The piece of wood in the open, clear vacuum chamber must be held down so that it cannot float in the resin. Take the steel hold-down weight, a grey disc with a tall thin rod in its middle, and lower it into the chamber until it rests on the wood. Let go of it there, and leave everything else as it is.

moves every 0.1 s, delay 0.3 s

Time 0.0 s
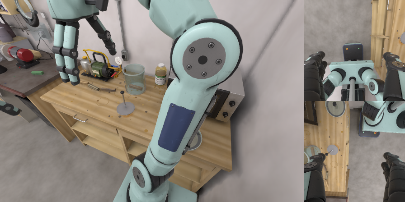C544 R455543339500600500461500408153t500408677i515590678m485590678e520523304 L393564287500600500539500592152t500592677i515409678m485409678e427527212

hold
R500501501
R500503503501501500500
R500507505501503501500
R500511507502504502500
R500514511503506503500
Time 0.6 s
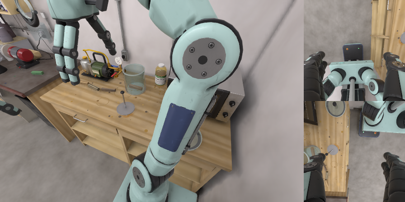C544 R455543339500600500461500408153t500408677i515590678m485590678e521523304 L393564287500600500539500592152t500592677i515409678m485409678e427527212

R500517514504507503500
R499520517505508504500
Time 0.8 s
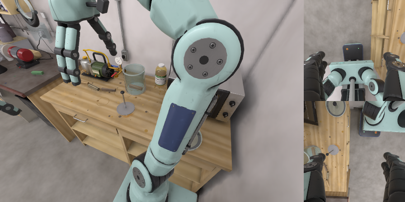C544 R455545340499600501459500409153t500408677i515590678m485590678e522523304 L393564287500600500539500592152t500592677i515409678m485409678e427527212

R498523520505509505500
R498525522506511505500
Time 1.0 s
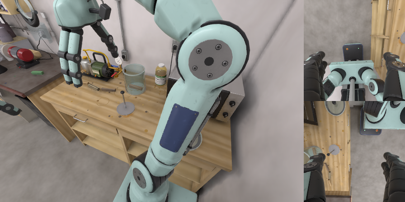C544 R455549343497600503455502411153t500408677i515590678m485590678e524523303 L393564287500600500539500592152t500592677i515409678m485409678e427527212

R498528523506512505500
R499530525507512506500
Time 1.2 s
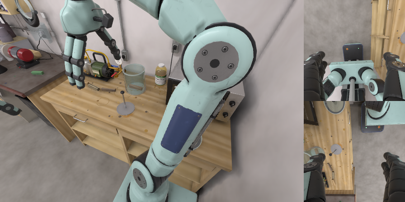C544 R454553347495600507449504414153t500408677i515590678m485590678e527524301 L393564287500600500539500592152t500592677i515409678m485409678e427527212

R500533527508512506500
R501535528508513506500
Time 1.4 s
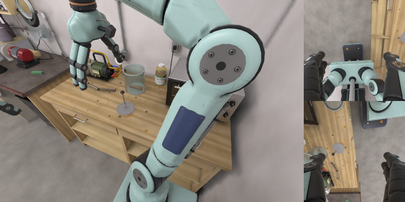C544 R454559352493599511442505419153t500408677i515590678m485590678e529524300 L393564287500600500539500592152t500592677i515409678m485409678e427527212

R500536528508514506500
R499536528508514507500
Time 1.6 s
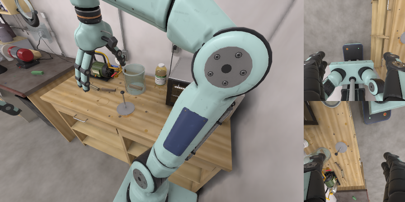C544 R453566357490598517435506424153t500408677i515590678m485590678e531525298 L393564287500600500539500592152t500592677i515409678m485409678e427527212

R498536528508513507500
R498536528508513506500
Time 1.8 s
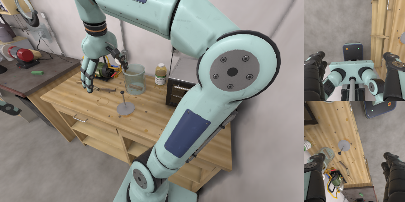C544 R453573364488597523428507432153t500408677i515590678m485590678e532525297 L393564287500600500539500592152t500592677i515409678m485409678e427527212

R497536528508513506500
R497534527508513506500
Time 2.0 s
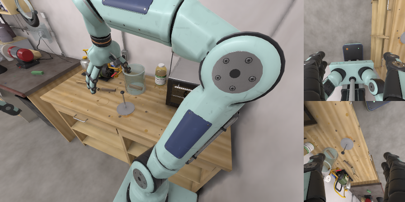C544 R453581370487595529420507440153t500408677i515590678m485590678e533525296 L393564287500600500539500592152t500592677i515409678m485409678e427527212

R498531526507512506500
R499529524507511505500
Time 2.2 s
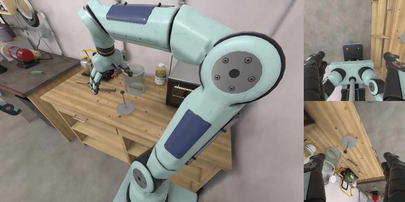C544 R452589376486592535415507448153t500408677i515590678m485590678e532525297 L393564287500600500539500592152t500592677i515409678m485409678e427527212

R498529523507510504500
R498526521506509504500
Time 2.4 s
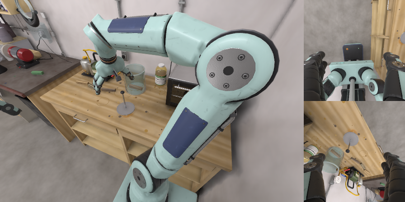C544 R452596382486590541410506457153t500408677i515590678m485590678e530525298 L393564287500600500539500592152t500592677i515409678m485409678e427527212

R499523520505509504500
R500519517505508503500
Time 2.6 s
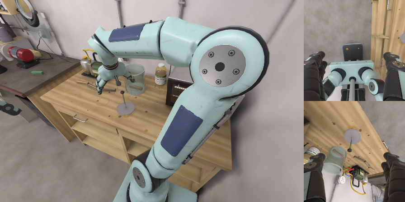C544 R451602387486588546407504465153t500408677i515590678m485590678e527524300 L393564287500600500539500592152t500592677i515409678m485409678e427527212

R500516514504506502500
R500511510503504502500
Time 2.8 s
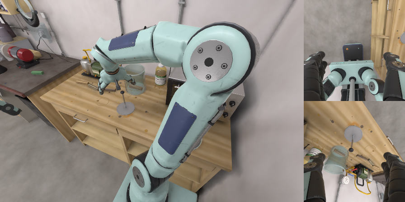C544 R451607391487585550404502471153t500408677i515590678m485590678e524523302 L393564287500600500539500592152t500592677i515409678m485409678e427527211

R500507506502502501500
R500503503502501501500
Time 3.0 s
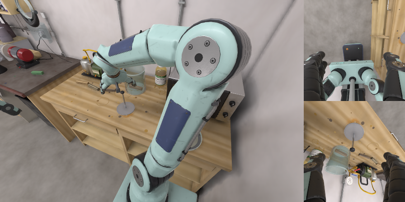C544 R451611395488584554403501477153t500408677i515590678m485590678e522523304 L393564287500600500539500592152t500592677i515409678m485409678e427527211

hold
hold
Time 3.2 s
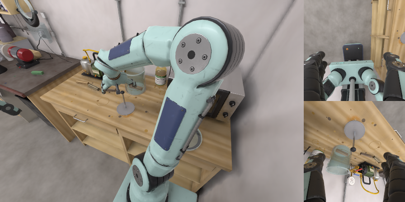C544 R451613397489583555402500479153t500408677i515590678m485590678e521523305 L393564287500600500539500592152t500592677i515409678m485409678e427527211

R501499500
hold
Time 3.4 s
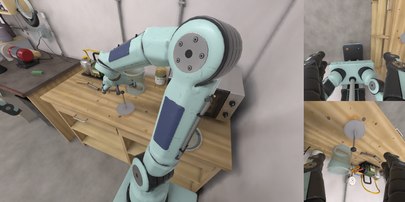C544 R451614397488582556402500480153t500408677i515590678m485590678e521523304 L393564287500600500539500592152t500592677i515409678m485409678e427527212

Rt500502500i500498500m500498500
R500501501t500505500i500495500m500495500
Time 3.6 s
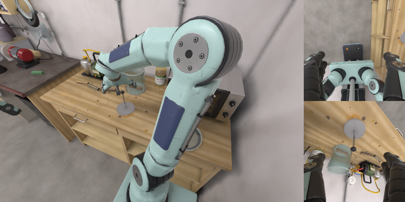C544 R451614397488582556402500480153t500408677i515590678m485590678e521523304 L393564287500600500539500592152t500592677i515409678m485409678e427527212

Rt500508500i500492500m500492500
R499503502t500510500i500490500m500490500
R498504503t500510500i500490500m500490500
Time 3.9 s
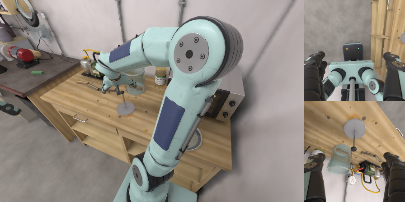C544 R451613397488582556402500480153t500410677i515589678m485589678e521523304 L393564287500600500539500592152t500592677i515409678m485409678e427527212

R498505504t500508500i500490500m500490500
R499506505t500506499i500490499m500490499
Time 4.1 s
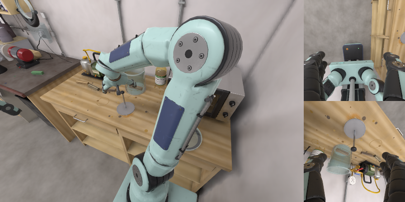C544 R451614398488582556402500480145t500415677i515583679m485583679e521523305 L393564287500600500539500592152t500592677i515409678m485409678e427527212

R500508506t500506499i500490499m500490499
R499509507t500506500i500490500m500490500
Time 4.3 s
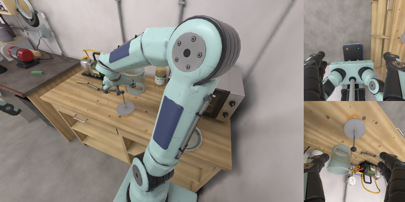C544 R450615398488582556402500480131t500422677i515576679m485576679e520523306 L393564287500600500539500592152t500592677i515409678m485409678e427527212

R499509507t500507500i500490500m500490500
R499510507t500508500i500489500m500489500
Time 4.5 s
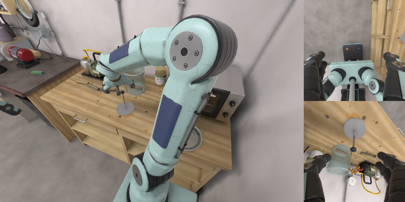C544 R450616400488582556402500480121t500426677i515569678m485569678e519523307 L393564287500600500539500592152t500592677i515409678m485409678e427527212

R500510507t500509500i500488500m500488500
R501511507t500509500i500488500m500488500
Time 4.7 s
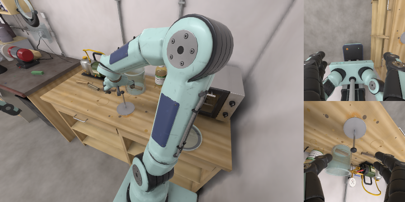C544 R450618401488582556402500480111t500430677i515563678m485563678e518523309 L393564287500600500539500592152t500592677i515409678m485409678e427527212

R500511508t500509500i500489500m500489500
R500512508t500509500i500489500m500489500
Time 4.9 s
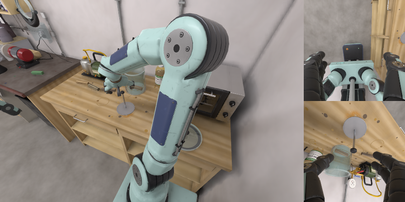C544 R450621403488582556402500480099t500435677i515556678m485556678e516523311 L393564287500600500539500592152t500592677i515409678m485409678e427527212

R499511508t500509500i500489500m500489500
R499511508t500509500i500495500m500495500
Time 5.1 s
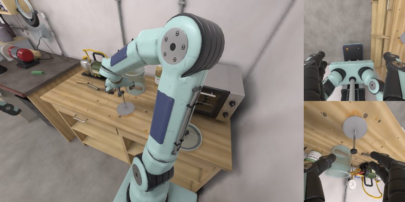C544 R450623404488582556402500480086t500441677i515549678m485549678e515523313 L393564287500600500539500592152t500592677i515409678m485409678e427527212

R499510508500500500500t500510500i500495500m500495500
R499511507t500510500
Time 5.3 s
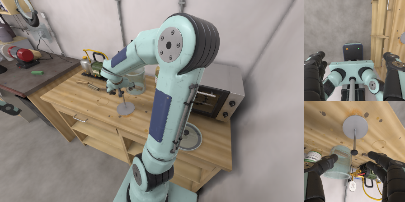C544 R450625406488582556402500480074t500446677i515543678m485543678e514524315 L393564287500600500539500592152t500592677i515409678m485409678e427527211

R500511507t500501500i500499500m500499500
R500510507t500508499i500492499m500492499
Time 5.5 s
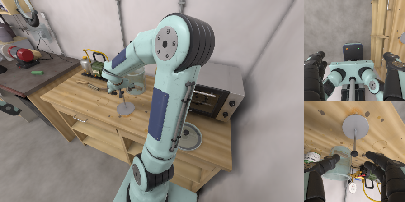C544 R449628408488582556402500480065t500452677i515539678m485539678e513524318 L393564287500600500539500592152t500592677i515409678m485409678e427527212

R499509506t500502500i500499500m500499500
R499509506t500505500
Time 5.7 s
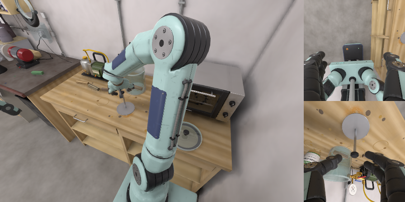C544 R449630409489582556402500480057t500458677i515537678m485537678e511525320 L393564287500600500539500592152t500592677i515409678m485409678e427527211

R499508506
R500507505
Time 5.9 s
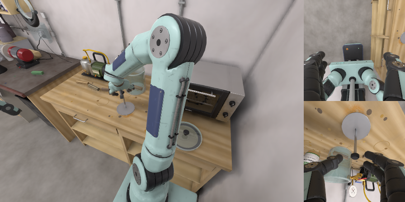C544 R449632411489582556402500480051t500460676i515534678m485534678e510525322 L393564287500600500539500592152t500592677i515409678m485409678e427527212

R500505504
R500504502
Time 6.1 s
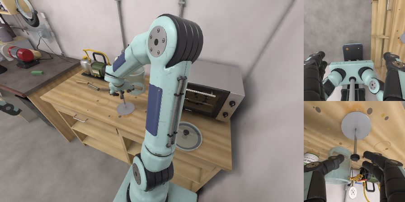C544 R449634412489582556402500480051t500462676i515535678m485535678e509526324 L393564287500600500539500592152t500592677i515409678m485409678e427527212

R500503501
R500502501
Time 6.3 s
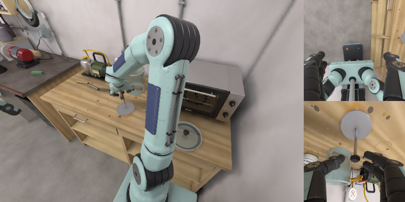C544 R449636413488582556402500480050t500463676i515535678m485535678e509526325 L393564287500600500539500592152t500592677i515409678m485409678e427527211

hold
R500500500
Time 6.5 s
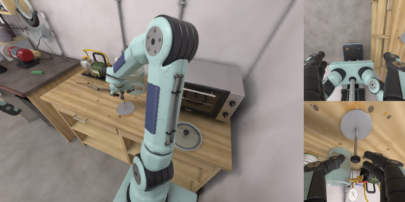C544 R449636414488582556402500480050t500463676i515535678m485535678e508526325 L393564287500600500539500592152t500592677i515409678m485409678e427527212

hold
hold
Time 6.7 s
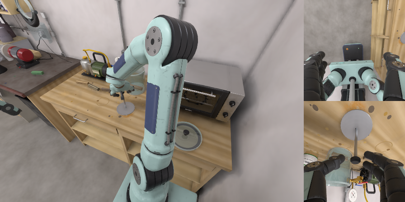C544 R449637414488582556402500480050t500463676i515535678m485535678e508526326 L393564287500600500539500592152t500592677i515409678m485409678e427527212

Rt500502500i500498500m500498500
Rt500505500i500495500m500495500
hold
Rt500505500i500495500m500495500
Rt500505500i500495500m500495500
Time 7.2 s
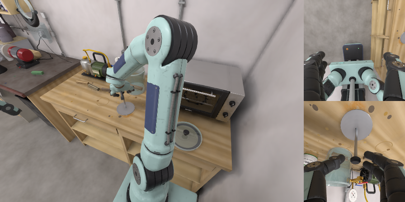C544 R449637414488582556402500480048t500464676i515534678m485534678e508526326 L393564287500600500539500592152t500592677i515409678m485409678e427527212

Rt500505500i500495500m500495500
Rt500505500i500495500m500495500
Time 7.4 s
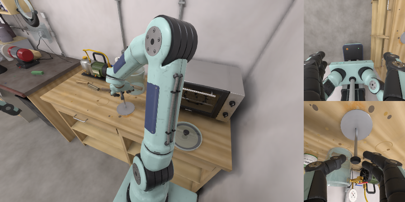C544 R449637414488582556402500480041t500467676i515531678m485531678e508526326 L393564287500600500539500592152t500592677i515409678m485409678e427527212

Rt500505500i500495500m500495500
Rt500504500i500495500m500495500
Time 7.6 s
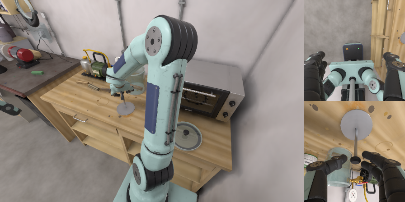C544 R449637414488582556402500480035t500471676i515528678m485528678e508526326 L393564287500600500539500592152t500592677i515409678m485409678e427527212

Rt500504500i500495500m500495500
Rt500504500i500495500m500495500
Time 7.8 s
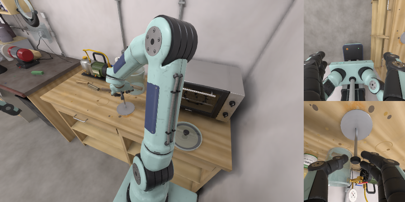C544 R449637414488582556402500480029t500474676i515525678m485525678e508526326 L393564287500600500539500592152t500592677i515409678m485409678e427527212

Rt500504500i500495500m500495500
Rt500499500i500501500m500495500
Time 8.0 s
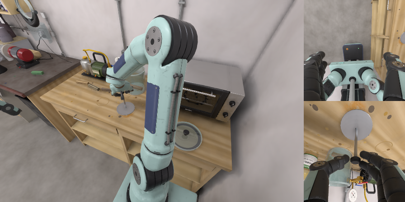C544 R449637414488582556402500480024t500476676i515522678m485522678e508526326 L393564287500600500539500592152t500592677i515409678m485409678e427527212

Rt500506498i500495498m500496498
Rt500517493i500487495m500488495
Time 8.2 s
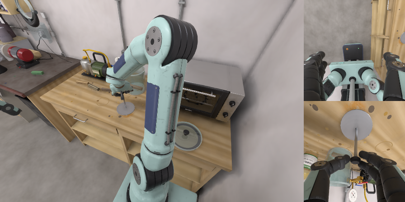C544 R449637414488582556402500480019t500478677i515520678m485519678e508526326 L393564287500600500539500592152t500592677i515409678m485409678e427527212

Rt500525489i500481492m500483492
Rt500518492i500486495m500486495
Rt500519492i500484494m500484494
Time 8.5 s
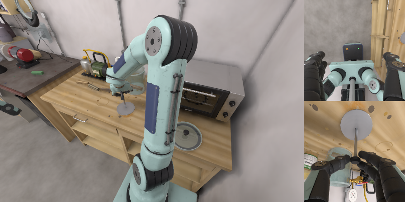C544 R449637414489582556402500480016t500480676i515518678m485518678e508526326 L393564287500600500539500592152t500592677i515409678m485409678e427527211

Rt500521490i500482492m500482492
Rt500523488i500480491m500480491
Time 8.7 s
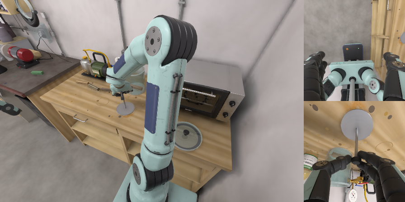C544 R449637414489582556402500480013t500482675i515517677m485517677e508526326 L393564287500600500539500592152t500592677i515409678m485409678e427527211

hold
Rt500524489i500480492m500480492
hold
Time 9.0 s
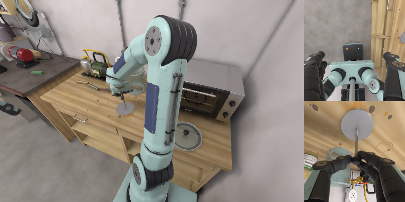C544 R449637414489582556402500480012t500483675i515517677m485517677e508526326 L393564287500600500539500592152t500592677i515409678m485409678e427527211

R500499499
R501499499
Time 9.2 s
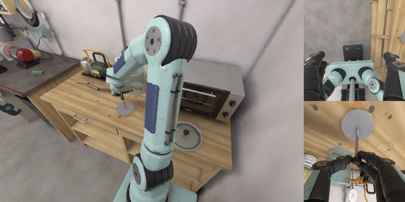C544 R449637414489582556402500480011t500483675i515517677m485517677e508526326 L393564287500600500539500592152t500592677i515409678m485409678e427527211

hold
R500499499
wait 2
Rm500479491
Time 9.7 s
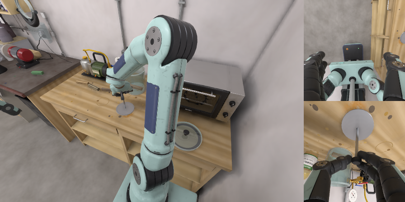C544 R449637414489582556402500480011t500483675i515517677m485517677e508526326 L393564287500600500539500592152t500592677i515409678m485409678e427527211

hold
hold
R501498498
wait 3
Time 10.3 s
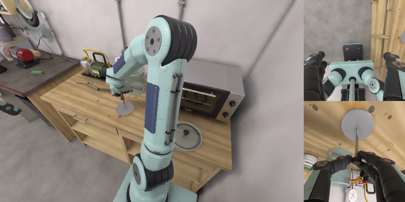C544 R449637414489582556402500480011t500483675i515517677m485517677e508526326 L393564287500600500539500592152t500592677i515409678m485409678e427527211

R500497500
R500495499
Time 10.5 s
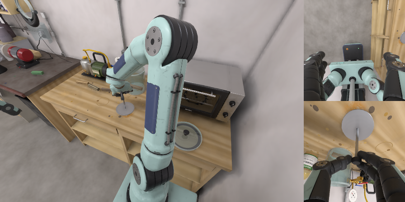C544 R449637413489582556402500480011t500483675i515517677m485517677e508526326 L393564287500600500539500592152t500592677i515409678m485409678e427527211

R500491499
R500488499
R500487499
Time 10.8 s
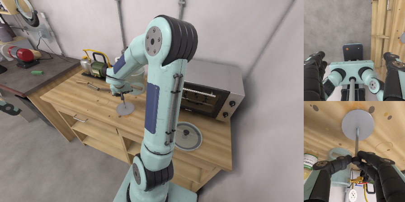C544 R449637414489582556402500480011t500483675i515517677m485516677e509526325 L393564287500600500539500592152t500592677i515409678m485409678e427527211

R500485499
R499485499
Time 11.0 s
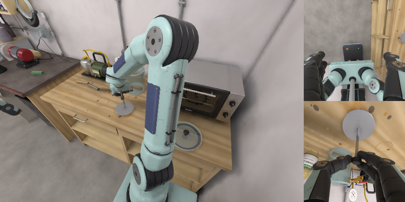C544 R449635413489582556402500480011t500483675i515517677m485516677e509526324 L393564287500600500539500592152t500592677i515409678m485409678e427527211

R499486499
R500490499
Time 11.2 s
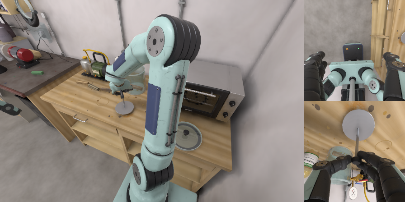C544 R449633413489582556402500480011t500483675i515517677m485516677e510525323 L393564287500600500539500592152t500592677i515409678m485409678e427527211

R500493500
hold
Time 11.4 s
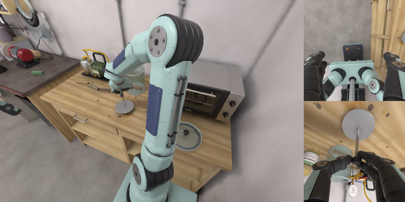C544 R449630413489582556402500480011t500483675i515517677m485516677e511525321 L393564287500600500539500592152t500592677i515409678m485409678e427527211

hold
hold
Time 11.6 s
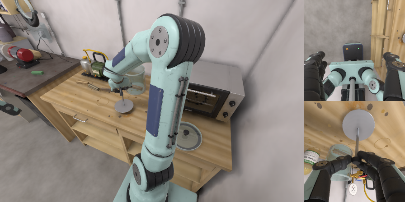C544 R449628413489582556402500480011t500483675i515517677m485516677e511525321 L393564287500600500539500592152t500592677i515409678m485409678e427527211

hold
hold
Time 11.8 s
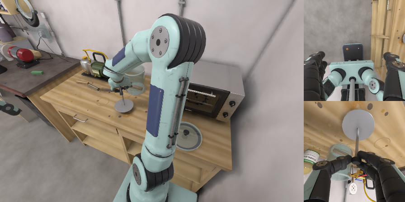C544 R449628414489582556402500480011t500483675i515517677m485516677e511525321 L393564287500600500539500592152t500592677i515409678m485409678e427527211

R500499499
hold
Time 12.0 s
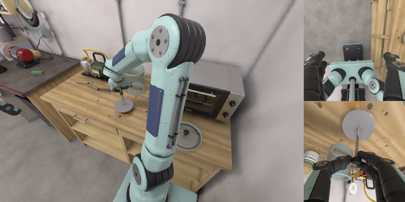C544 R449628414489582556402500480011t500483675i515517677m485516677e511525321 L393564287500600500539500592152t500592677i515409678m485409678e427527211

hold
hold
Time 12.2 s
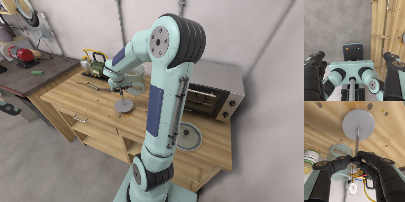C544 R449628414489582556402500480011t500483675i515517677m485516677e511525321 L393564287500600500539500592152t500592677i515409678m485409678e427527211

R500497499
R500496499
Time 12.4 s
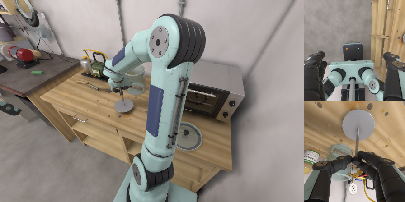C544 R449628414489582556402500480011t500483675i515517677m485516677e511525321 L393564287500600500539500592152t500592677i515409678m485409678e427527211

R500493499
R500491499
R500489499
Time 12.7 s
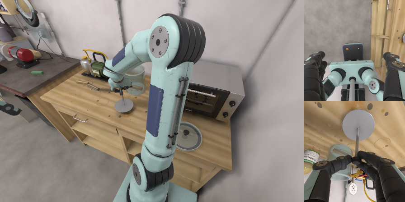C544 R449628414489582556402500480011t500483675i515517677m485516677e511525321 L393564287500600500539500592152t500592677i515409678m485409678e427527211

R500488500
R500486500
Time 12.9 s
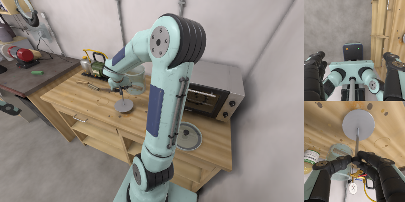C544 R449627413489582556402500480011t500483675i515517677m485516677e511525320 L393564287500600500539500592152t500592677i515409678m485409678e427527211

R501484499
R500481498
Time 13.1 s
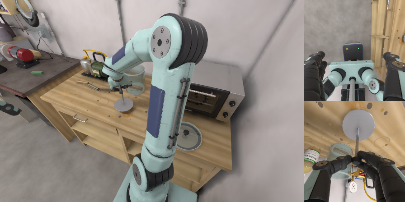C544 R449625414489582556402500480011t500483675i515517677m485516677e512525319 L393564287500600500539500592152t500592677i515409678m485409678e427527211

R499479499
R499479499
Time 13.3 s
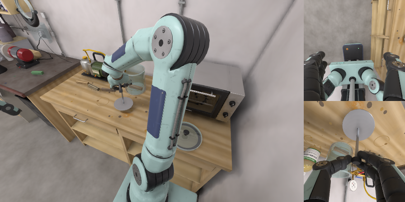C544 R449622414489582556402500480011t500483675i515517677m485516677e513524318 L393564287500600500539500592152t500592677i515409678m485409678e427527211

R500478500
R500477500
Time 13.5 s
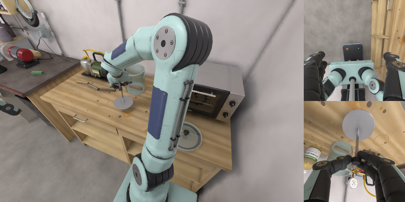C544 R449618413489582556402500480011t500483675i515517677m485516677e514524316 L393564287500600500539500592152t500592677i515409678m485409678e427527211

R500475499e501498492
R500474501500500499500
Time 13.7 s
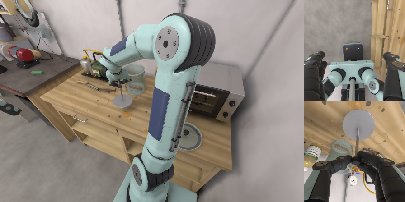C544 R449614414489582556402500480011t500483675i515517677m485516677e515524315 L393564287500600500539500592152t500592677i515409678m485409678e427527211

R501472503
R501472505
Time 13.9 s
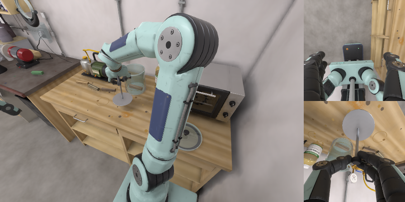C544 R449610414489582556402500480011t500483675i515517677m485516677e515523313 L393564287500600500539500592152t500592677i515409678m485409678e427527211

R501472506
R501472506
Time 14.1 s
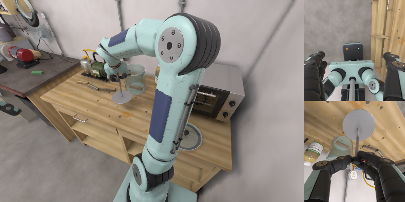C544 R449605414489582556402501480011t500483675i515517677m485516677e515523313 L393564287500600500539500592152t500592677i515409678m485409678e427527211

R502472507
R504472510
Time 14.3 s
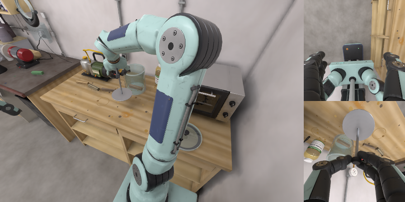C544 R449599415489582556402501480011t500483675i515517677m485516677e516523312 L393564287500600500539500592152t500592677i515409678m485409678e427527211

R505472513
R505475517
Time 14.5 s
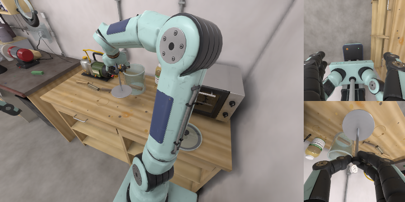C544 R449593417489582556402501480011t500483675i515517677m485516677e516523312 L393564287500600500539500592152t500592677i515409678m485409678e427527211

R505478520501500499500
R505482523
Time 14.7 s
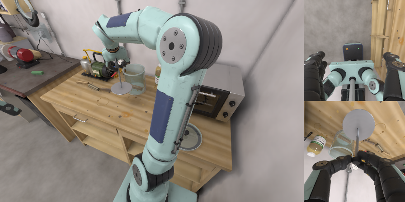C544 R450588419489582556402501480011t500483675i515517677m485516677e515523313 L393564287500600500539500592152t500592677i515409678m485409678e427527211

R506485525
R507489527
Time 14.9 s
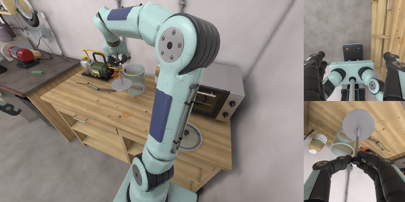C544 R451583423489582556402501480011t500483675i515517677m485516677e514524316 L393564287500600500539500592152t500592677i515409678m485409678e427527211

R507492527
R506496527
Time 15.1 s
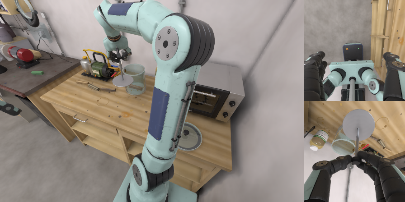C544 R452580428490582556402502480011t500483675i515517677m485516677e512525319 L393564287500600500539500592152t500592677i515409678m485409678e427527211

R505498526
R506498526
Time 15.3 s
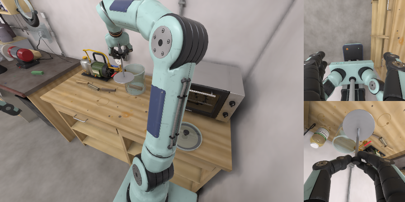C544 R454578434490582556402502480011t500483675i515517677m485516677e510526323 L393564287500600500539500592152t500592677i515409678m485409678e427527211

R508498525
R509499525
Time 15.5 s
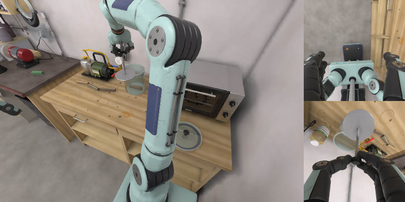C544 R455578440490582556402502480011t500483675i515517677m485516677e508527327 L393564287500600500539500592152t500592677i515409678m485409678e427527211

R509500524501500500500
R508502523
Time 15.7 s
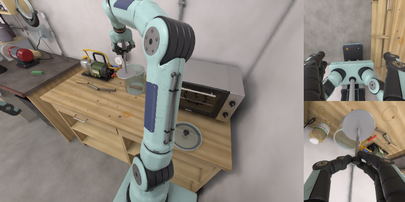C544 R456578446490582556402502480011t500483675i515517677m485516677e506528330 L393564287500600500539500592152t500592677i515409678m485409678e427527211

R506502522
R506502521t500523489m500479490
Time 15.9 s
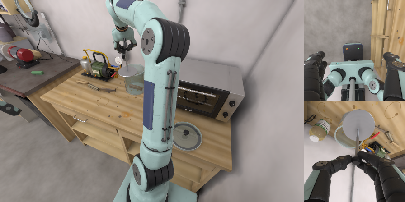C544 R458578451490582556402502480011t500483675i515517677m485516677e504530334 L393564287500600500539500592152t500592677i515409678m485409678e427527211

R505501520
R504500518501500499500
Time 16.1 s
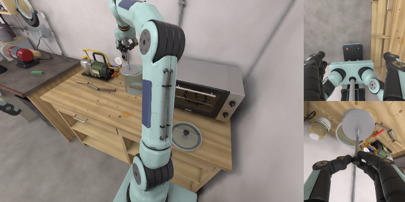C544 R460579456490582556402502480011t500483675i515517677m485516677e503531337 L393564287500600500539500592152t500592677i515409678m485409678e427527211

R504499517
R504499515
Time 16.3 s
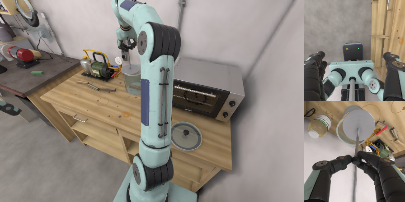C544 R461580461490582556402502480011t500483675i515517677m485516677e501533341 L393564287500600500539500592152t500592677i515409678m485409678e427527211

R504500513
R504499512
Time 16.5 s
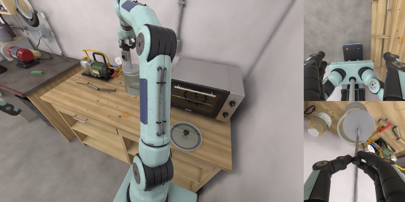C544 R462580465491582557402503480011t500483675i515517677m485516677e500535344 L393564287500600500539500592152t500592677i515409678m485409678e427527211

R503499510
R502499509
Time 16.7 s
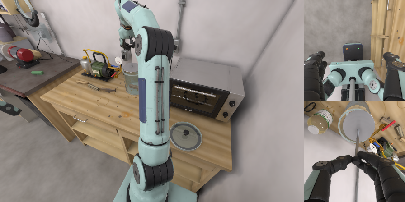C544 R463581469491582557402504480011t500483675i515516677m485516677e499537347 L393564287500600500539500592152t500592677i515409678m485409678e427527211

R501500507
R501499504
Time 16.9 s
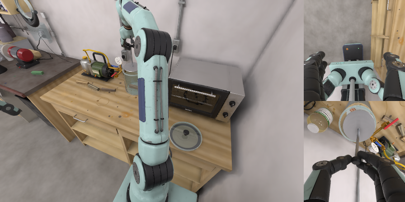C544 R463581471491582557402504480011t500483675i515516677m485516677e498539349 L393564287500600500539500592152t500592677i515409678m485409678e427527211

R501498501
hold
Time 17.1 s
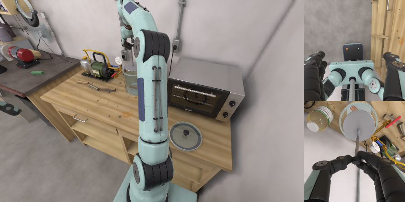C544 R464581473491582557402504480011t500483675i515516677m485516677e497540351 L393564287500600500539500592152t500592677i515409678m485409678e427527211

R500498499
hold
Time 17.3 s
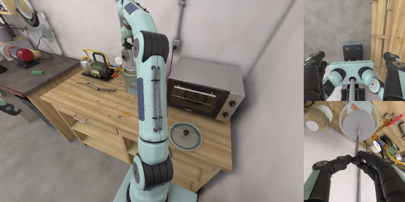C544 R464581474491582557402504480011t500483675i515516677m485516677e497540351 L393564287500600500539500592152t500592677i515409678m485409678e427527211

hold
hold
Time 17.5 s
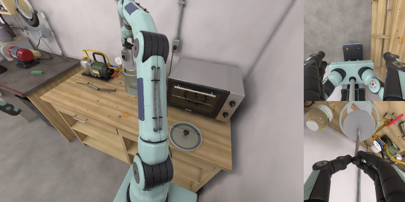C544 R464582474491582557402504480011t500483675i515516677m485516677e497540351 L393564287500600500539500592152t500592677i515409678m485409678e427527211

hold
R500499499
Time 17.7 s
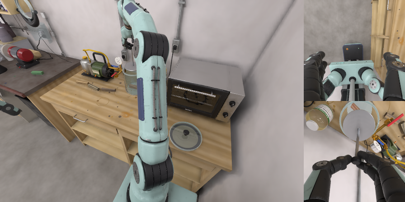C544 R464582474491582557402504480011t500483675i515516677m485516677e497540351 L393564287500600500539500592152t500592677i515409678m485409678e427527211

R500500499
R500501499
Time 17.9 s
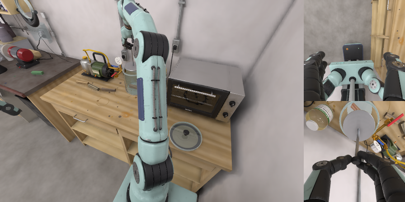C544 R464582474491582557402504480011t500483675i515516677m485516677e497540351 L393564287500600500539500592152t500592677i515409678m485409678e427527211

R500502499
R500504498
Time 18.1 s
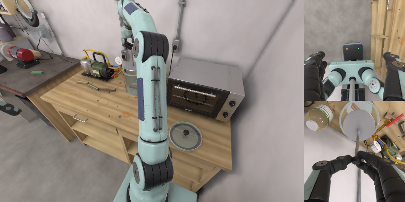C544 R464582474491582557402504480011t500483675i515516677m485516677e497540351 L393564287500600500539500592152t500592677i515409678m485409678e427527211

R500505498
R500506499
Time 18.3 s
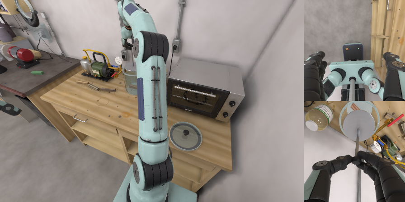C544 R464583474491582557402504480011t500483675i515516677m485516677e497540351 L393564287500600500539500592152t500592677i515409678m485409678e427527211

R501506499
R501508499
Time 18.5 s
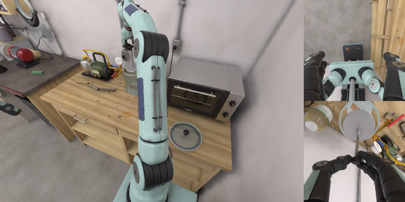C544 R464584474491582557402504480011t500483675i515516677m485516677e497540351 L393564287500600500539500592152t500592677i515409678m485409678e427527211

R500508498
R500509498
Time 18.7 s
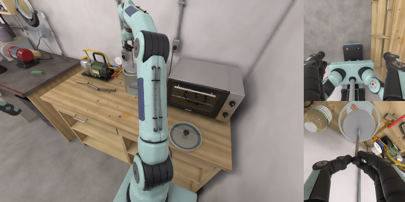C544 R464586474491582557402504480011t500483675i515516677m485516677e498540351 L393564287500600500539500592152t500592677i515409678m485409678e427527211

R500510498
R501510499
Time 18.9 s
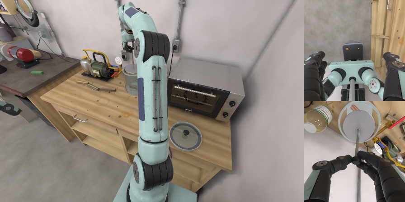C544 R464588474491582557402504480011t500483675i515516677m485516677e498540350 L393564287500600500539500592152t500592677i515409678m485409678e427527211

R501511499
R501511499
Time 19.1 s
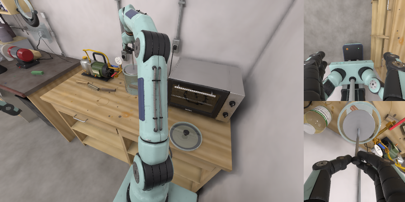C544 R464591474491582557402504480011t500483675i515516677m485516677e498540350 L393564287500600500539500592152t500592677i515409678m485409678e427527211

R500512499
R499512499
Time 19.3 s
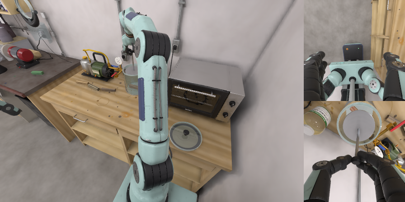C544 R464593474491582557402504480011t500483675i515516677m485516677e498539350 L393564287500600500539500592152t500592677i515409678m485409678e427527211

R499513498
R500512498
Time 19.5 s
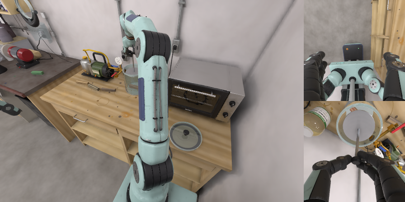C544 R464596474491582557402504480011t500483675i515516677m485516677e499540350 L393564287500600500539500592152t500592677i515409678m485409678e427527211

R500511498
R500511498
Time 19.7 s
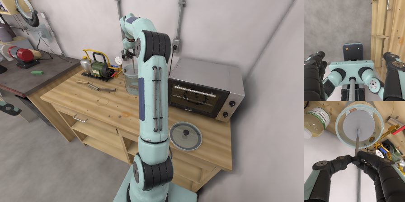C544 R464600474491582557402504480011t500483675i515516677m485516677e499540350 L393564287500600500539500592152t500592677i515409678m485409678e427527211

R500512498
R500512498
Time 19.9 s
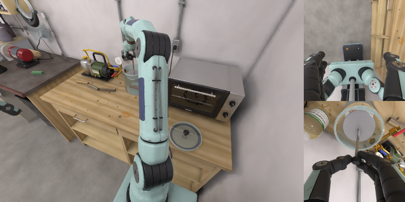C544 R464603474491582557402504480011t500483675i515516677m485516677e499540350 L393564287500600500539500592152t500592677i515409678m485409678e427527211

R500512498
R500512498
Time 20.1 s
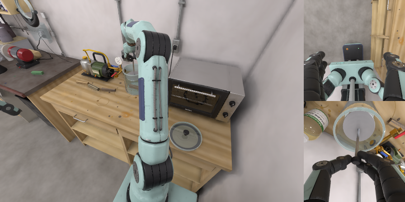C544 R464605474491582557402504480011t500483675i515516677m485516677e499540351 L393564287500600500539500592152t500592677i515409678m485409678e427527211

R500512498
R500511499e503503503
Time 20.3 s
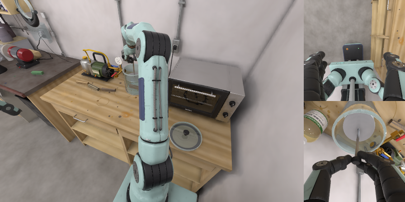C544 R464609474491582557402504480011t500483675i515516677m485516677e499540351 L393564287500600500539500592152t500592677i515409678m485409678e427527211

R500511499
R501510499
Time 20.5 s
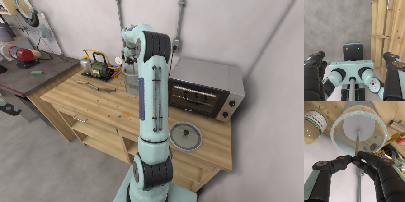C544 R464612474491582557402504480011t500483675i515516677m485516677e499540351 L393564287500600500539500592152t500592677i515409678m485409678e427527211

R501508499
R502508498
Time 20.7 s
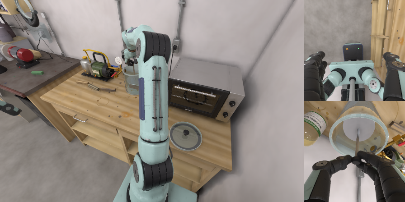C544 R464614474491582557402504480011t500483675i515516677m485516677e500541352 L393564287500600500539500592152t500592677i515409678m485409678e427527211

R501508498
R501507499
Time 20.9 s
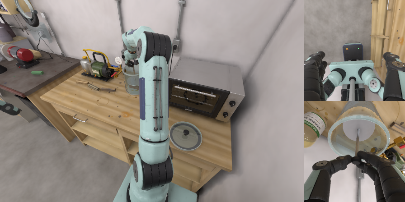C544 R464617474491582557402504480011t500483675i515516677m485516677e499541352 L393564287500600500539500592152t500592677i515409678m485409678e427527211

R500506499
R500505499
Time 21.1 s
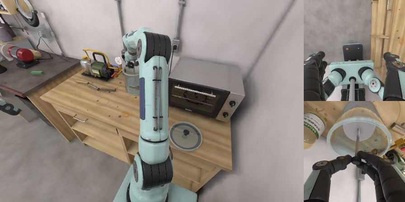C544 R464619474491582557402504480011t500483675i515516677m485516677e500541352 L393564287500600500539500592152t500592677i515409678m485409678e427527211

R501504499
R501502499
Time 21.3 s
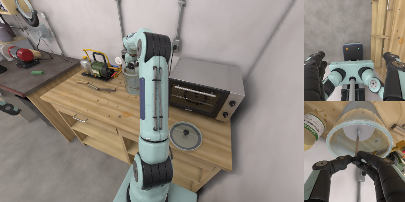C544 R464621474491582557402504480011t500483675i515516677m485516677e499542353 L393564287500600500539500592152t500592677i515409678m485409678e427527211

hold
R500499499
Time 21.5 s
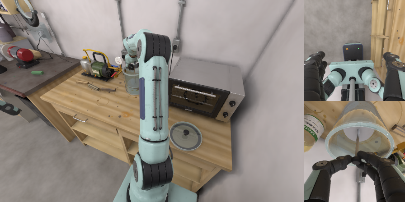C544 R464622474491582557402504480011t500483675i515516677m485516677e499542353 L393564287500600500539500592152t500592677i515409678m485409678e427527211

hold
hold
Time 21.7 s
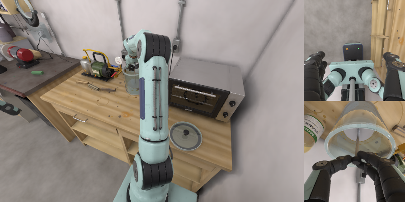C544 R465623474491582557402504480011t500483675i515516677m485516677e499542353 L393564287500600500539500592152t500592677i515409678m485409678e427527211

hold
R499498498
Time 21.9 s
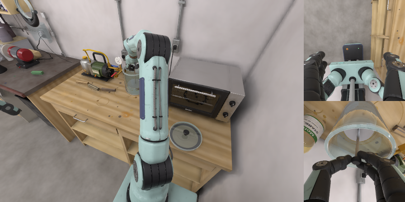C544 R465624474491582557402504480011t500483675i515516677m485516677e499542353 L393564287500600500539500592152t500592677i515409678m485409678e427527211

R499499498
R499500499
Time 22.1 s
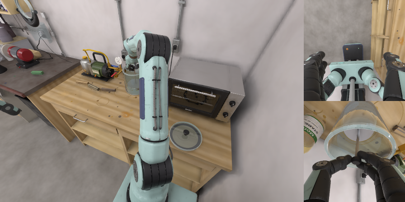C544 R465624474491582557402504480011t500483675i515516677m485516677e499542353 L393564287500600500539500592152t500592677i515409678m485409678e427527211

R499501498
R499501498
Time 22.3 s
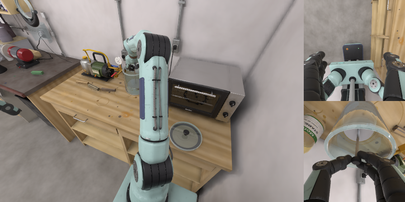C544 R464624474491582557402504480011t500483675i515516677m485516677e499542353 L393564287500600500539500592152t500592677i515409678m485409678e427527211

R499502498
R499502499
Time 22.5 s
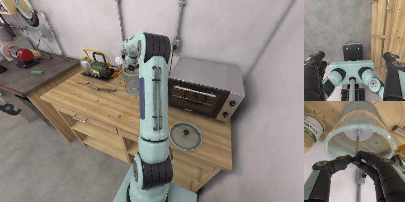C544 R464624474491582557402504480011t500483675i515516677m485516677e499542354 L393564287500600500539500592152t500592677i515409678m485409678e427527211

R500502500
R500502499
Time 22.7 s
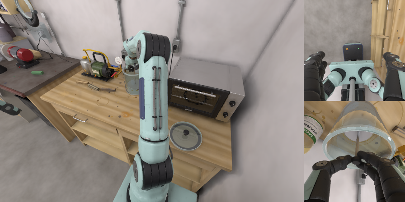C544 R464625473491582557402504480011t500483675i515516677m485516677e499542354 L393564287500600500539500592152t500592677i515409678m485409678e427527211

R500502499
R499501499
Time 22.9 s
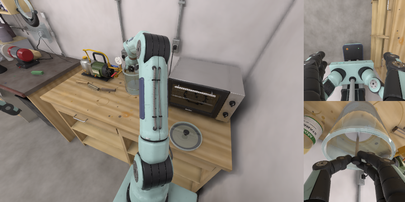C544 R464626474491582557402504480011t500483675i515516677m485516677e499543354 L393564287500600500539500592152t500592677i515409678m485409678e427527211

R499500499
R500500499
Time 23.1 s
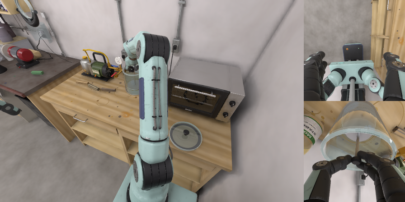C544 R464627473491582557402504480011t500483675i515516677m485516677e499543354 L393564287500600500539500592152t500592677i515409678m485409678e427527211

R501501499
hold
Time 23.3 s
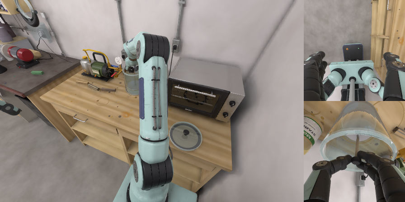C544 R463628474491582557402504480011t500483675i515516677m485516677e499543354 L393564287500600500539500592152t500592677i515409678m485409678e427527211

R500500499
R500500499
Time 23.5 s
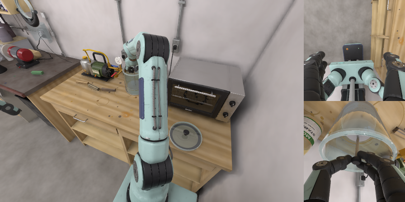C544 R463628474491582557402504480011t500483675i515516677m485516677e499543355 L393564287500600500539500592152t500592677i515409678m485409678e427527211

R500500499
R500500498
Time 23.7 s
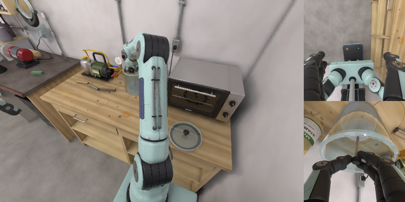C544 R464629474491582557402504480011t500483675i515516677m485516677e498543355 L393564287500600500539500592152t500592677i515409678m485409678e427527211

R500501498
R501501498
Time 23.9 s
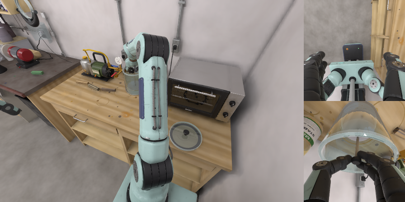C544 R464629474491582557402504480011t500483675i515516677m485516677e498543355 L393564287500600500539500592152t500592677i515409678m485409678e427527211

R500498499
hold
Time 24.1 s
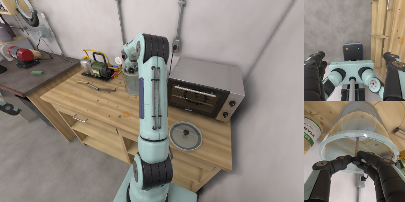C544 R463629474491581557402504480011t500483675i515516677m485516677e498543355 L393564287500600500539500592152t500592677i515409678m485409678e427527211

hold
hold
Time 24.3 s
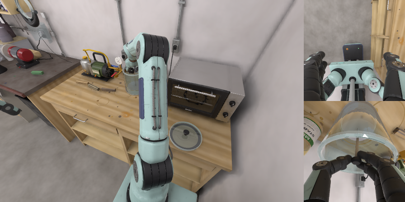C544 R464629474491581557402504480011t500483675i515516677m485516677e498543355 L393564287500600500539500592152t500592677i515409678m485409678e427527212

hold
R501498499
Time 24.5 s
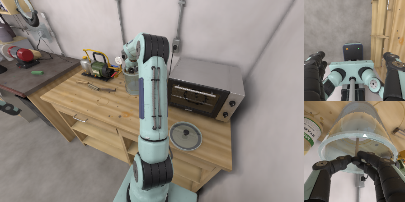C544 R463629474491582557402504480011t500483675i515516677m485516677e498543355 L393564287500600500539500592152t500592677i515409678m485409678e427527212

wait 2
R500499499
hold
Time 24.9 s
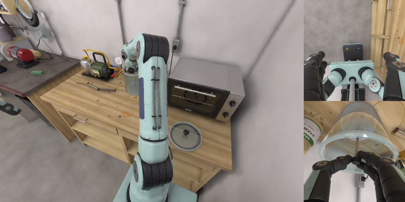C544 R464629473491582557402504480011t500483675i515516677m485516677e498543355 L393564287500600500539500592152t500592677i515409678m485409678e427527211

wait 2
R501500500
hold
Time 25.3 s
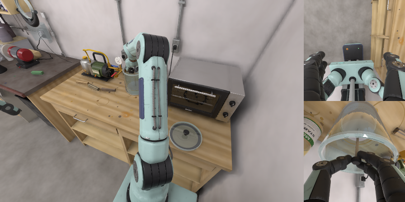C544 R464629473491582557402504480011t500483675i515516677m485516677e498543355 L393564287500600500539500592152t500592677i515409678m485409678e427527211

R500500499
hold
hold
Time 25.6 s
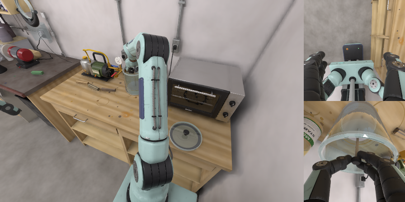C544 R464629474491582557402504480011t500483675i515516677m485516677e498543355 L393564287500600500539500592152t500592677i515409678m485409678e427527212

hold
R500498499
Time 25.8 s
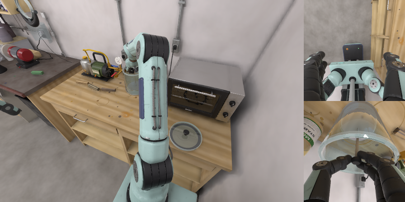C544 R464629474491582557402504480011t500483675i515516677m485516677e498543355 L393564287500600500539500592152t500592677i515409678m485409678e427527211

hold
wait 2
R500498499
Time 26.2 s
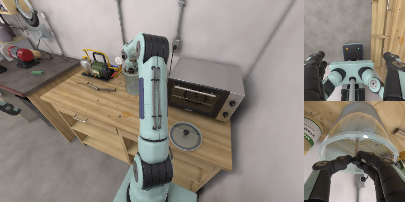C544 R464629473491582557402504480011t500483675i515516677m485516677e498543355 L393564287500600500539500592152t500592677i515409678m485409678e427527211

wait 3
R500500500500500500500t500516493i500485494m500485494
Rt500505499i500496499m500496499
Rt500499500i500501500m500501500
hold
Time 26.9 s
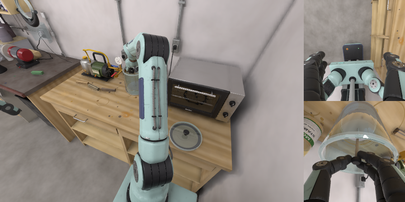C544 R464629473492582557402504480011t500483675i515516677m485516677e498543355 L393564287500600500539500592152t500592677i515409678m485409678e427527211

Rt500500499m500500499
Rt500499499i500500499m500500499
R500499499t500497500i500502500m500502500
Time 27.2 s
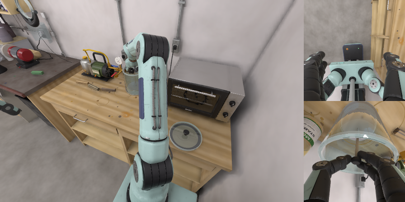C544 R464629474492582557402504480016t500481675i515519678m485518677e498543355 L393564287500600500539500592152t500592677i515409678m485409678e427527212

Rt500492500i500508500m500508500
Rt500488501i500513500m500514500
Rt500487501i500515500m500516500
Rt500492501i500509501m500509501
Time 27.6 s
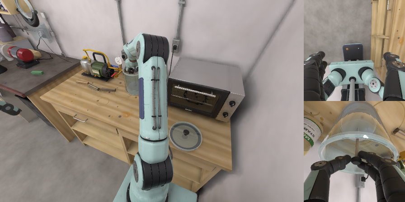C544 R464629473491582557402504480019t500479675i515520677m485520677e498543355 L393564287500600500539500592152t500592677i515409678m485409678e427527212

Ri500503501
hold
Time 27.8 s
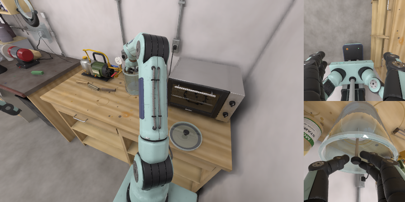C544 R464629473491582557402504480035t500471676i515528677m485528677e498543355 L393564287500600500539500592152t500592677i515409678m485409678e427527212

Rt500499500m500499500
hold
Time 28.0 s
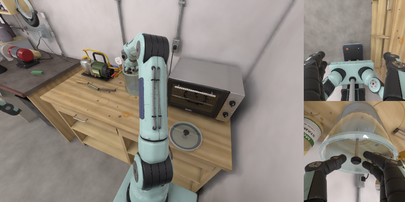C544 R464629473491582557402504480047t500465676i515534678m485534678e498543355 L393564287500600500539500592152t500592677i515409678m485409678e427527212

hold
R501498500t500498500i500502500m500502500
R501496500t500494500i500505500m500505500
R500491499t500491500i500509500m500509500
R500486497t500490500i500511500m500510500
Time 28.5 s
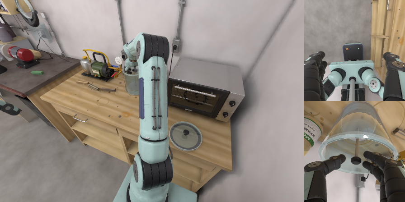C544 R464629473491582557402504480048t500464676i515534678m485534678e498543355 L393564287500600500539500592152t500592677i515409678m485409678e427527212

R500480494t500489500i500511500m500511500
R501477492t500489500i500511500m500511500
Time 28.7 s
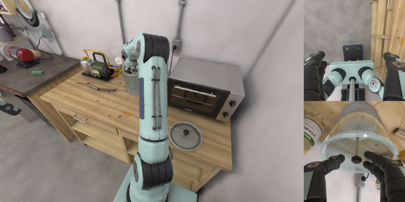C544 R464628473491582557402504480057t500459676i515538678m485539678e499543354 L393564287500600500539500592152t500592677i515409678m485409678e427527212

R501474490t500489500i500511500m500512500
R501473489t500489500i500512500m500512500
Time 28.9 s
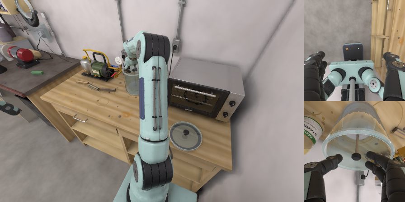C544 R464624472491582557402504480070t500453677i515545678m485545678e499541352 L393564287500600500539500592152t500592677i515409678m485409678e427527212

R500472487t500489500i500512500m500512500
R500473484t500489500i500512500m500511500
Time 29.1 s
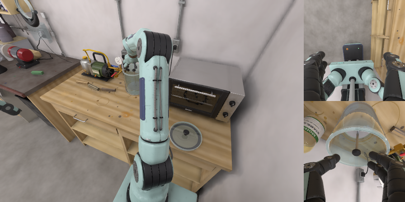C544 R464618470491582557402504480084t500446677i515552679m485552678e500539350 L393564287500600500539500592152t500592677i515409678m485409678e427527212

R501474479t500489500i500511499m500511500
R501475475t500491500i500508499m500508500
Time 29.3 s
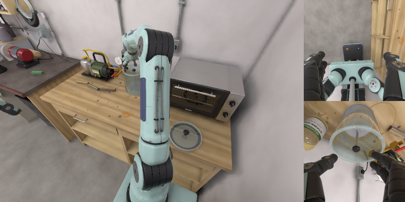C544 R464612468491581557402504480099t500439677i515560679m485560678e501537346 L393564287500600500539500592152t500592677i515409678m485409678e427527212

R501477472t500495500
R501481470
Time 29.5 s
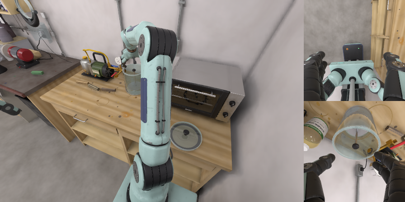C544 R465607463491581557402504480113t500432677i515567679m485567678e503534342 L393564287500600500539500592152t500592677i515409678m485409678e427527212

R500484468
R499487468
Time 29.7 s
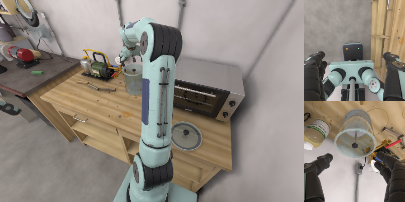C544 R465602458491581557402504480121t500427677i515570678m485571678e505531337 L393564287500600500539500592152t500592677i515409678m485409678e427527212

R500490468
R500492469
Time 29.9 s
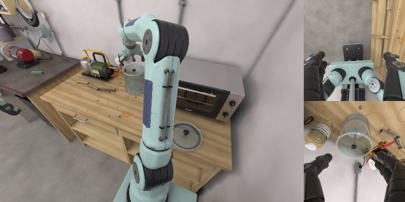C544 R465599451491581558402504480122t500427677i515571678m485571678e507528331 L393564287500600500539500592152t500592677i515409678m485409678e427527212

R499494472
R498495476
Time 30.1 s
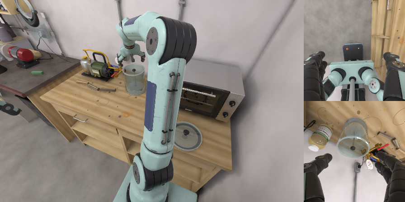C544 R465596444491581558402504480122t500427677i515571678m485571678e510526325 L393564287500600500539500592152t500592677i515409678m485409678e427527212

R498497480
R498499483
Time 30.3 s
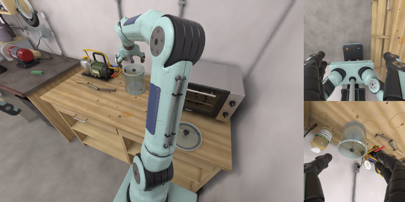C544 R465595438491581558402504480122t500427677i515571678m485571678e512525321 L393564287500600500539500592152t500592677i515409678m485409678e427527212

R499499487
R499499492
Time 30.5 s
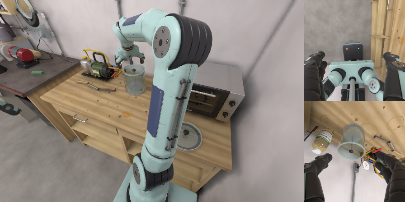C544 R464594434491581558402504480122t500427677i515571678m485571678e514524317 L393564287500600500539500592152t500592677i515409678m485409678e427527212

R499499496
hold
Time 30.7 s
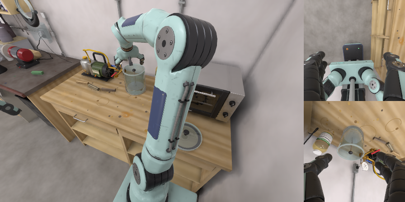C544 R464594431491581557402504480122t500427677i515571678m485571678e515524315 L393564287500600500539500592152t500592677i515409678m485409678e427527212

hold
hold
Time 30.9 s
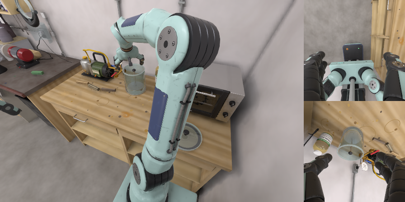C544 R464594430491582557402504480122t500427677i515571678m485571678e515524315 L393564287500600500539500592152t500592677i515409678m485409678e427527212

hold
hold
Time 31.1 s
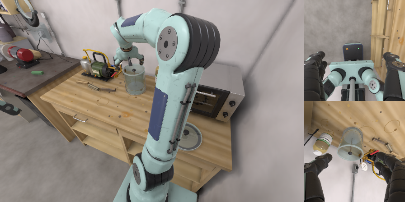C544 R464594430491582557402504480122t500427677i515571678m485571678e515524314 L393564287500600500539500592152t500592677i515409678m485409678e427527212

hold
hold
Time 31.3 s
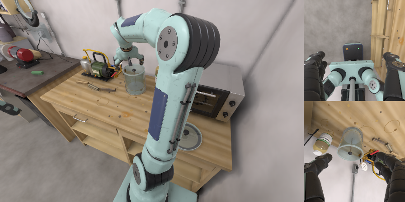C544 R464594430491582557402504480122t500427677i515571678m485571678e515524315 L393564287500600500539500592152t500592677i515409678m485409678e427527212

hold
hold
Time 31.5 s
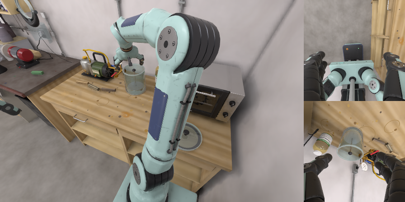C544 R464594430491582557402504480122t500427677i515571678m485571678e515524315 L393564287500600500539500592152t500592677i515409678m485409678e427527212

hold
hold
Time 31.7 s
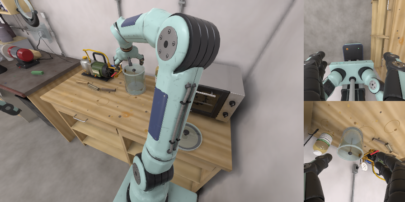C544 R464594430491582557402504480122t500427677i515571678m485571678e515524315 L393564287500600500539500592152t500592677i515409678m485409678e427527212

done
